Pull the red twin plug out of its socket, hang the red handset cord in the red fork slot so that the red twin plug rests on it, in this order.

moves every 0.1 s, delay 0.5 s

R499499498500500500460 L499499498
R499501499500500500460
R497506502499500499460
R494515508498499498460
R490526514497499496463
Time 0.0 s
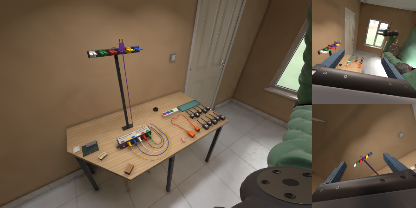C534 R550474374446507584578543546110e654569345 L409478309576507565564506424110e326590256

R487535520496499495500
R485542524495499494500
R484545526495498494500e486535505 L500499497
R484547526495498493500e488534502
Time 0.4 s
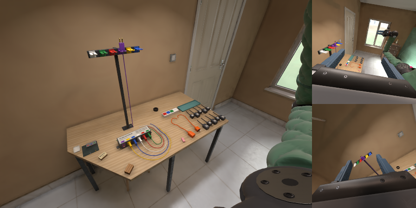C534 R549476375446508584578543546072e653570346 L409478309576507565564506424110e326590256

R484546526495499493500e490529500
R484547525494499493500e492526498
R483547525494499494500
R483547525495498494500
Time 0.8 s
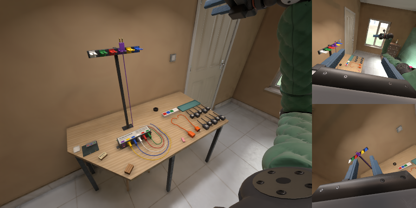C534 R545489383446516583580540545035e649580349 L409478309576507565564506424110e326590256

R484548524495498493500e496518495
R484549523494499493500e496516497
R483549522494499493500e496513498
R483549521495499493500e496512498
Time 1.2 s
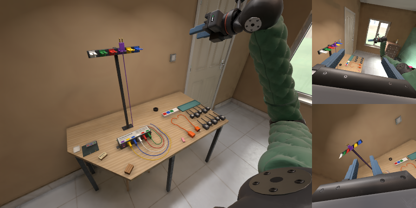C534 R537512396446529579583535544035e645593349 L409478309576507565564506424110e326590255

R483549520495498493500e495511499
R482551519494498493500e493511501
R483549517494498494500e492511502
R482551516494498494500e490512503
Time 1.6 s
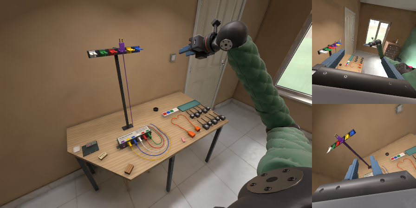C534 R531532407447539575585531543035e643601346 L409478309576507565564506424110e326590256

R482552515494499493500e487514505
R483550514495499493500e485514506
R482552513495498493500e483516506
R482552512494498493500e482517506
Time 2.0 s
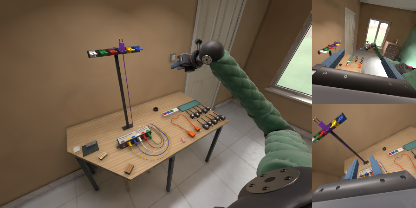C534 R524553416450550570587526543035e642606345 L409478309576507565564506424110e326590256

R482551511494498493500e480518507
R482551509495498494500e480520505
R481552507495498494500e479520505
R481552506495498494500e478520505
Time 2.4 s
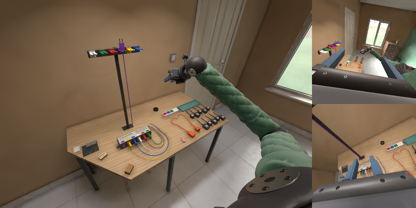C534 R517575423454560565588521543035e639610345 L409478309576507565564506424110e326590255

R481551506495498494500e476520506
R482553505495497493500e476521505
R481553503494497493500e474520505
R481552502494498494500e474520504
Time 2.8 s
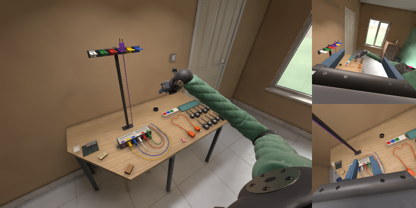C534 R509597428458569558588517544035e633617346 L409478309576507565564506424110e326590255

R481551501495498494500e474520504
R481553500495498494500e473520504
R482551499495498494500e473519503
R481553497495498494500e472520502
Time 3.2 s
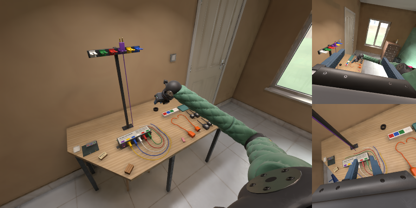C534 R502620431463577551588512546035e626624347 L409478309576507565564506424110e326590255

R481553496495497493500e471519502
R481552496495497494500e471519502
R481551495495498494500e470518502
R481553494495498494500e469518501
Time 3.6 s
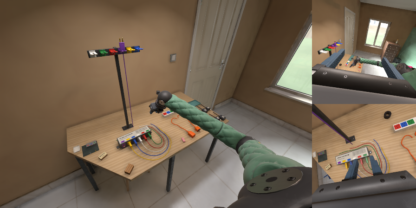C534 R495639432467583545587509548035e618631348 L409478309576507565564506424110e326590255

R482548494496498494500e470516501
R485543495496498495500e472514501
R489532496497499496500
R493519497498499498500
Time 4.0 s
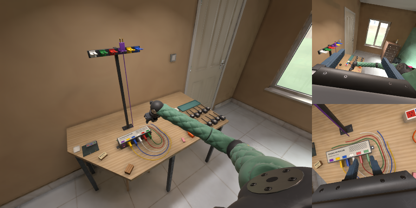C534 R486664431474590536586504551035e609638348 L409478309576507565564506424110e326590255

R496510498
hold
hold
R501498499
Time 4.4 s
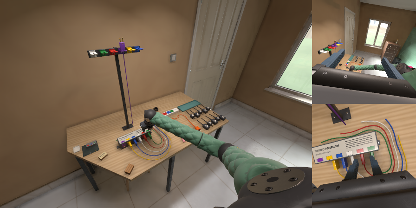C534 R479684429481594530585501553035e599645348 L409478308576507565564506424110e327590255

hold
hold
R501498499
R501497499
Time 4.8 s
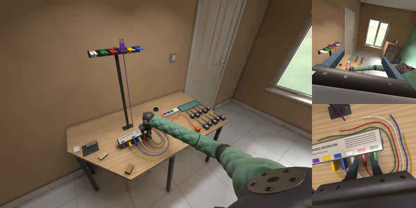C534 R478688429482594528584500554035e596646348 L409478308576507565564506424110e327590255

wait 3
R501502498
R501508496500500499500
R501517494
R500522494
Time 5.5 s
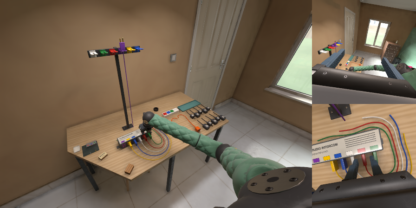C534 R478688429482594528584500554035e596646348 L409478308576507565564506424110e327590255

R500524496
R499522498
R498520501500501500500e487509496
R498518504e485509497
R498514504
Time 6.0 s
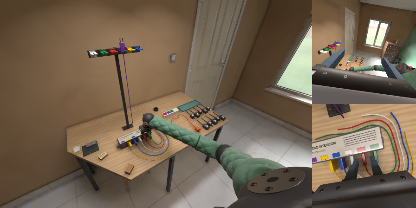C534 R478691428482594528584500554035e596647347 L409478308576507565564506424110e327590255

R498510503
hold
R500500500
hold
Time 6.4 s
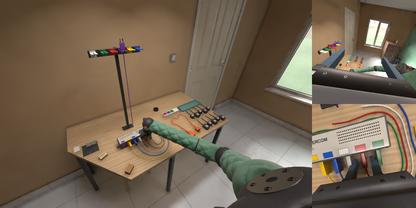C534 R477701427483594528585500553035e595650345 L409478308576507565564506424110e327590255

R501499499500500500466
hold
hold
hold
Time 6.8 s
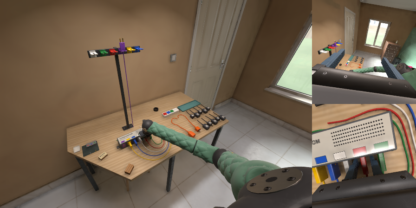C534 R476706429483594528585500553035e592651344 L409478308576507565564506424110e327590255

hold
hold
hold
hold
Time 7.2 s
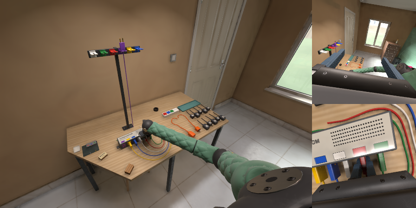C534 R476706429483594528585500553014e592651344 L409478308576507565564506424110e327590255

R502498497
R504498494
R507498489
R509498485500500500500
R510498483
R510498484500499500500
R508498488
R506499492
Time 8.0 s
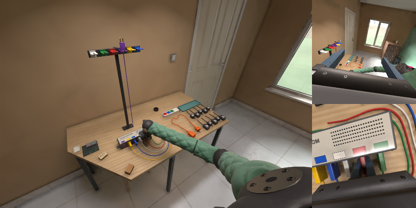C534 R477706428483594529585500553013e593651343 L409478308576507565564506424110e327590255

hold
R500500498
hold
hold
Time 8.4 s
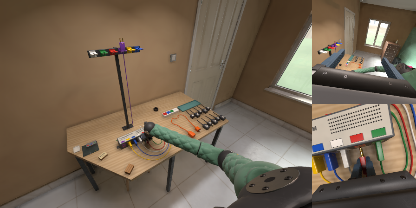C534 R480706423482594529585499553013e598651341 L410478308576507565564506424110e326590255

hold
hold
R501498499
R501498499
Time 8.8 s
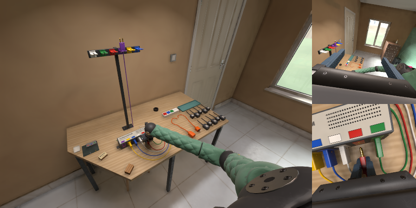C534 R481706421482594529584500554014e600651341 L409478309576507565564506424110e327590255

hold
hold
hold
R501493498
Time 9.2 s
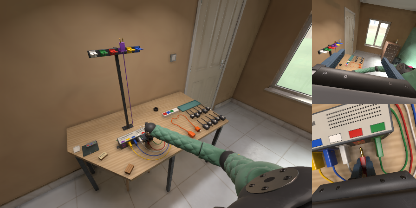C534 R481706421482594529584500554013e600651341 L409478308576507565564506424110e327590255

R501485498501500501500
R501472499503501502500e501498502
R501460499504501503500e503496503
R500449500506500504500e506492506
R499443502507500505500e507489508
R498440503509500506500e507490507
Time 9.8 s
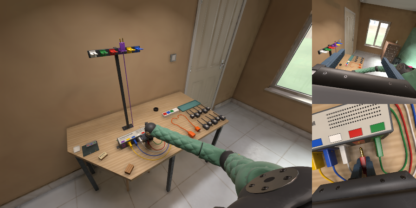C534 R481705421482594529584500554013e600651341 L409478309576507565564506424110e327590255

R497439504511500507500e506491506
R496438505512499508500e506491506
R496440505512499508500e504491506
R496438506513499508500e503491507
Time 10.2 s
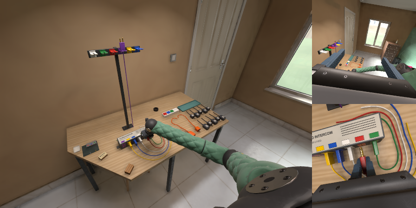C534 R481694421480592533585500553013e604648341 L409478308576507565564506424110e327590255

R495437505512499508500e500492508
R494438505512500508500e497493509
R493437505512500508500e494493510
R492440505511499507500e491494511
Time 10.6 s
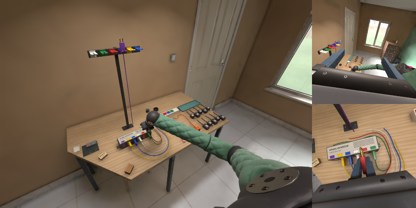C534 R480667423470584546585501553013e609643343 L409478309576507565564506424110e326590255

R491439505511499507500e487494513
R489439505510500506500e483495515
R487438505510500506500e480494517
R485440505510499507500e478494517
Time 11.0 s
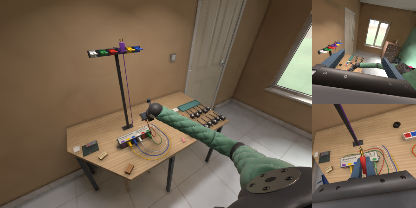C534 R478642425461571559584501554013e611639346 L409478309576507565564506424110e326590255

R484439504511498508500e478495516
R484440504512497509500e479497514
R483438504513495511500e480497513
R482439504514495512500e479498511
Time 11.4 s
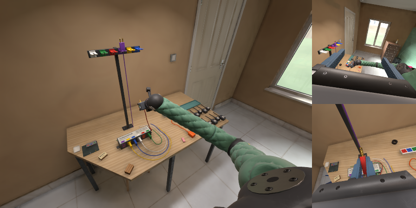C534 R474618428455557569584500555013e608636351 L409478309576507565564506424110e326590255

R481439504514495512500e476498512
R480438504514495511500e473498513
R480439504513495511500e471497514
R480440503513495511500e470496513
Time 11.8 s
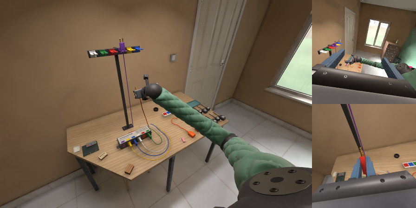C534 R468593430448541575582501557013e601634357 L409478309576507565564506424110e327590255

R480440503513495511500e468494514
R480440503512495510500e466493515
R479441503512495510500e464491515
R481446502511496509500e466491514
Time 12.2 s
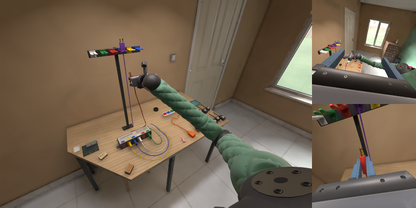C534 R460569432438518576578502563013e593632362 L409478308576507565564506424110e326590255

R484454501509497508500e470492511
R490467500507498506500e478494508
R494479500504498504500e485496505
R499489500502499502500
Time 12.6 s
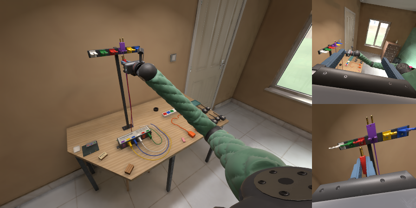C534 R451545434432496573573502568013e581629367 L409478308576507565564506424110e327590255

R501495499
hold
hold
hold
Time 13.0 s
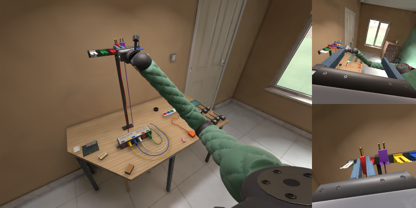C534 R445527435430479568569500572013e571625372 L410478308576507565564506424110e327590255

hold
hold
R502499500
hold
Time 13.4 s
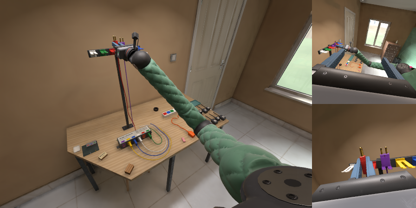C534 R444524435429477567569500573013e569624373 L410478308576507565564506424110e327589255

hold
hold
hold
hold
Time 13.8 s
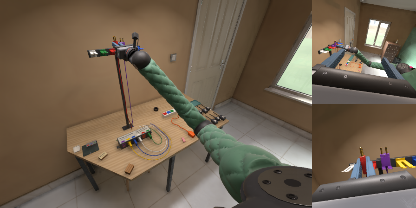C534 R444524435429477567569500573013e569624373 L409478308576507565564506424110e327589255

hold
hold
hold
hold
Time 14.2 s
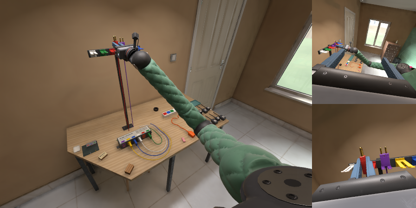C534 R444524436430477567569500573013e569624373 L410478308576507565564506424110e327589255

hold
hold
hold
hold
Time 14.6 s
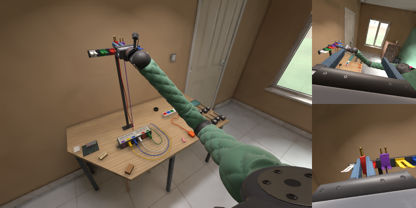C534 R444524436430477567569500573013e569624373 L410478308576507565564506424110e327589255

hold
hold
hold
hold
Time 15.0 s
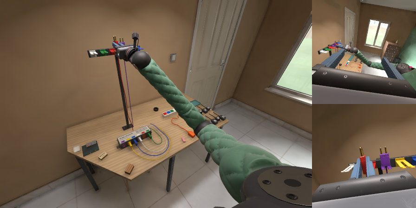C534 R444524436430477567569500573013e569624373 L410478308576507565564506424110e327589255

hold
hold
hold
hold
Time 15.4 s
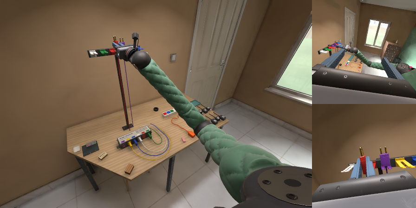C534 R444524436430477567569500573013e569624373 L410478308576507565564506424110e327589255

hold
hold
hold
hold
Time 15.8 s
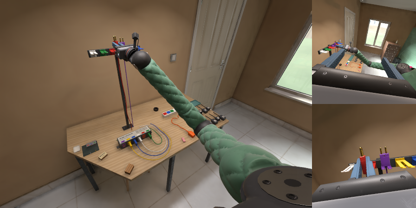C534 R444524436430477567569500573013e569624373 L410478308576507565564506424110e327589255

hold
hold
hold
hold
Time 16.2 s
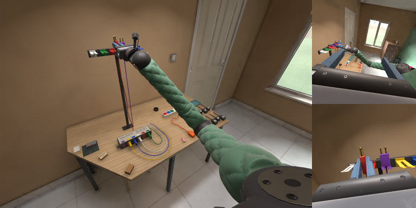C534 R444524436430477567569500573013e569624373 L410478308576507565564506424110e327589255

hold
hold
hold
hold
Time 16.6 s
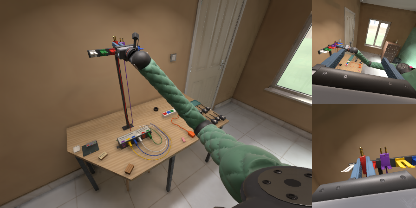C534 R444524436430477567569500573013e569624373 L410478308576507565564506424110e327589255

hold
hold
hold
R498498503
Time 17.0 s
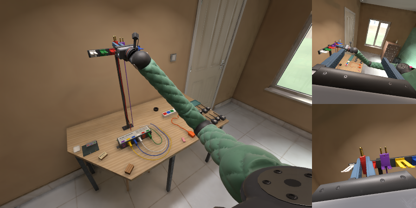C534 R444524436430477567569500573013e569624373 L410478308576507565564506424110e327589255

R495499507
R491499513501501500500
R489500516
R489499516e483497503
R491500515e485498502
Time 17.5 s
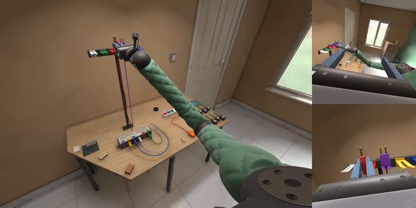C534 R444524436430477567569500573013e569624373 L410478308576507565564506424110e327589255

R492500514e487497503
R492499513e488496504
R493500512e489497503
R495503509e491499501
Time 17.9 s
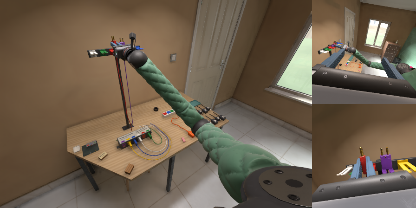C534 R439525442430476567569500572013e566623374 L410478308576507565564506424110e327589255

R498505506e494502499
R500505502
hold
R502500499
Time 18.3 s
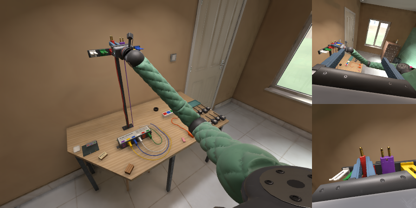C534 R435525448430476567569500572013e562622375 L410478308576507565564506424110e327589255

hold
hold
hold
hold
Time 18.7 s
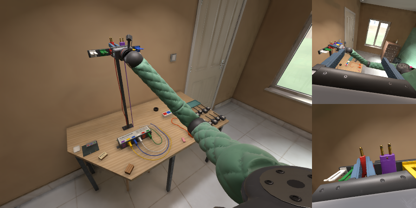C534 R434528450430476567569500572013e561622375 L410478308576507565564506424110e327589255

hold
hold
hold
hold
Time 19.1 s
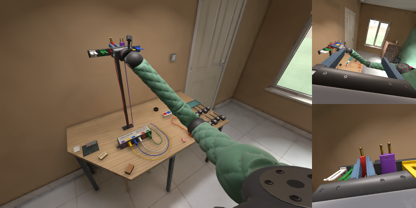C534 R434528450430476567569500572013e561622375 L410478308576507565564506424110e327589255

hold
hold
R501499499500500500527
hold
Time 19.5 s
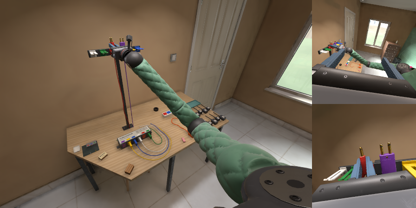C534 R434528450430476567569500572013e561622375 L410478308576507565564506424110e327590255

hold
R502498499
hold
hold
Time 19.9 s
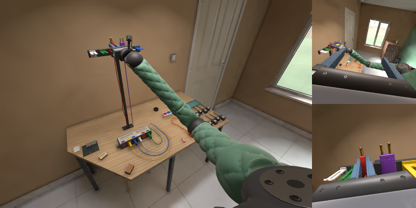C534 R434528450430476567569500572013e561622375 L410478308576507565564506424110e327590255

R504498497
R507498493
R513496487
R520494481
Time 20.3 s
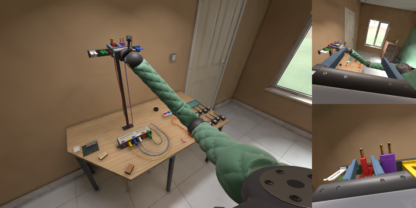C534 R434528450430476567569500572040e561622375 L410478308576507565564506424110e327589255

R525492477498500498500e519498499
R529490473494500495500e525488503
R530487472492500492500e529477508
R531485471491500491500e530471510
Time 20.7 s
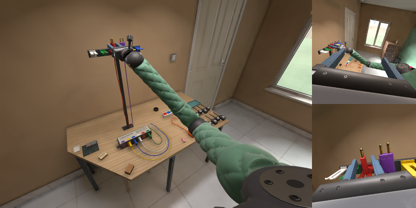C534 R436528448430477568570500572040e562623374 L410478308576507565564506424110e327589255

R525488476492500492500e523475508
R518491483495500494500e515480506
R508496491497500496500e506490503
R503497495e500497502
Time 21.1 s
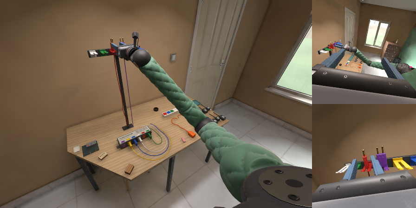C534 R445525439429483569570500572040e571621374 L410478308576507565564506424110e327590255

hold
L500499498
R501498499
hold
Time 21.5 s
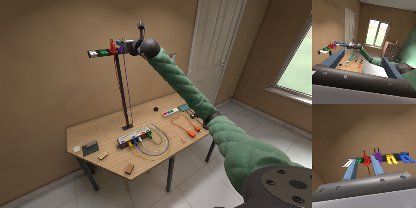C534 R454521431428496570570500572040e581611377 L410478308576507565564506424110e326590255

hold
R501498498
hold
hold
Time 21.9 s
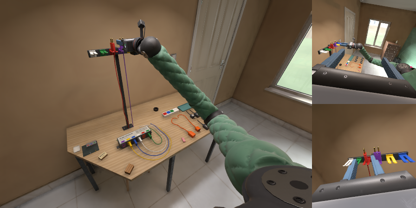C534 R454521430428498570570500572040e583610378 L409478308576507565564506424110e327590255

hold
R501498499
hold
hold
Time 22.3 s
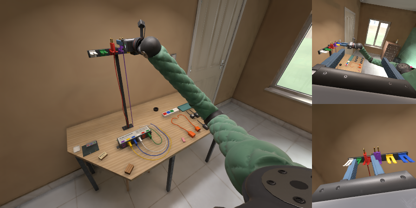C534 R454521430428498570570500572040e582610378 L409478308576507565564506424110e327590255

hold
hold
hold
hold
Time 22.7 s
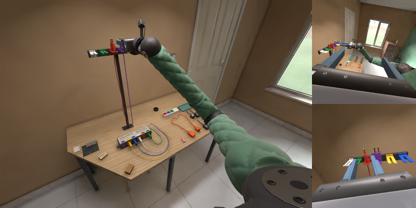C534 R454521430428498570570500572040e583610378 L409478308576507565564506424110e327590255

hold
hold
hold
hold
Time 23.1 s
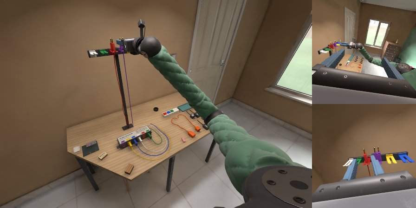C534 R454521430428498570570500572040e583610378 L409478308576507565564506424110e327590255

done
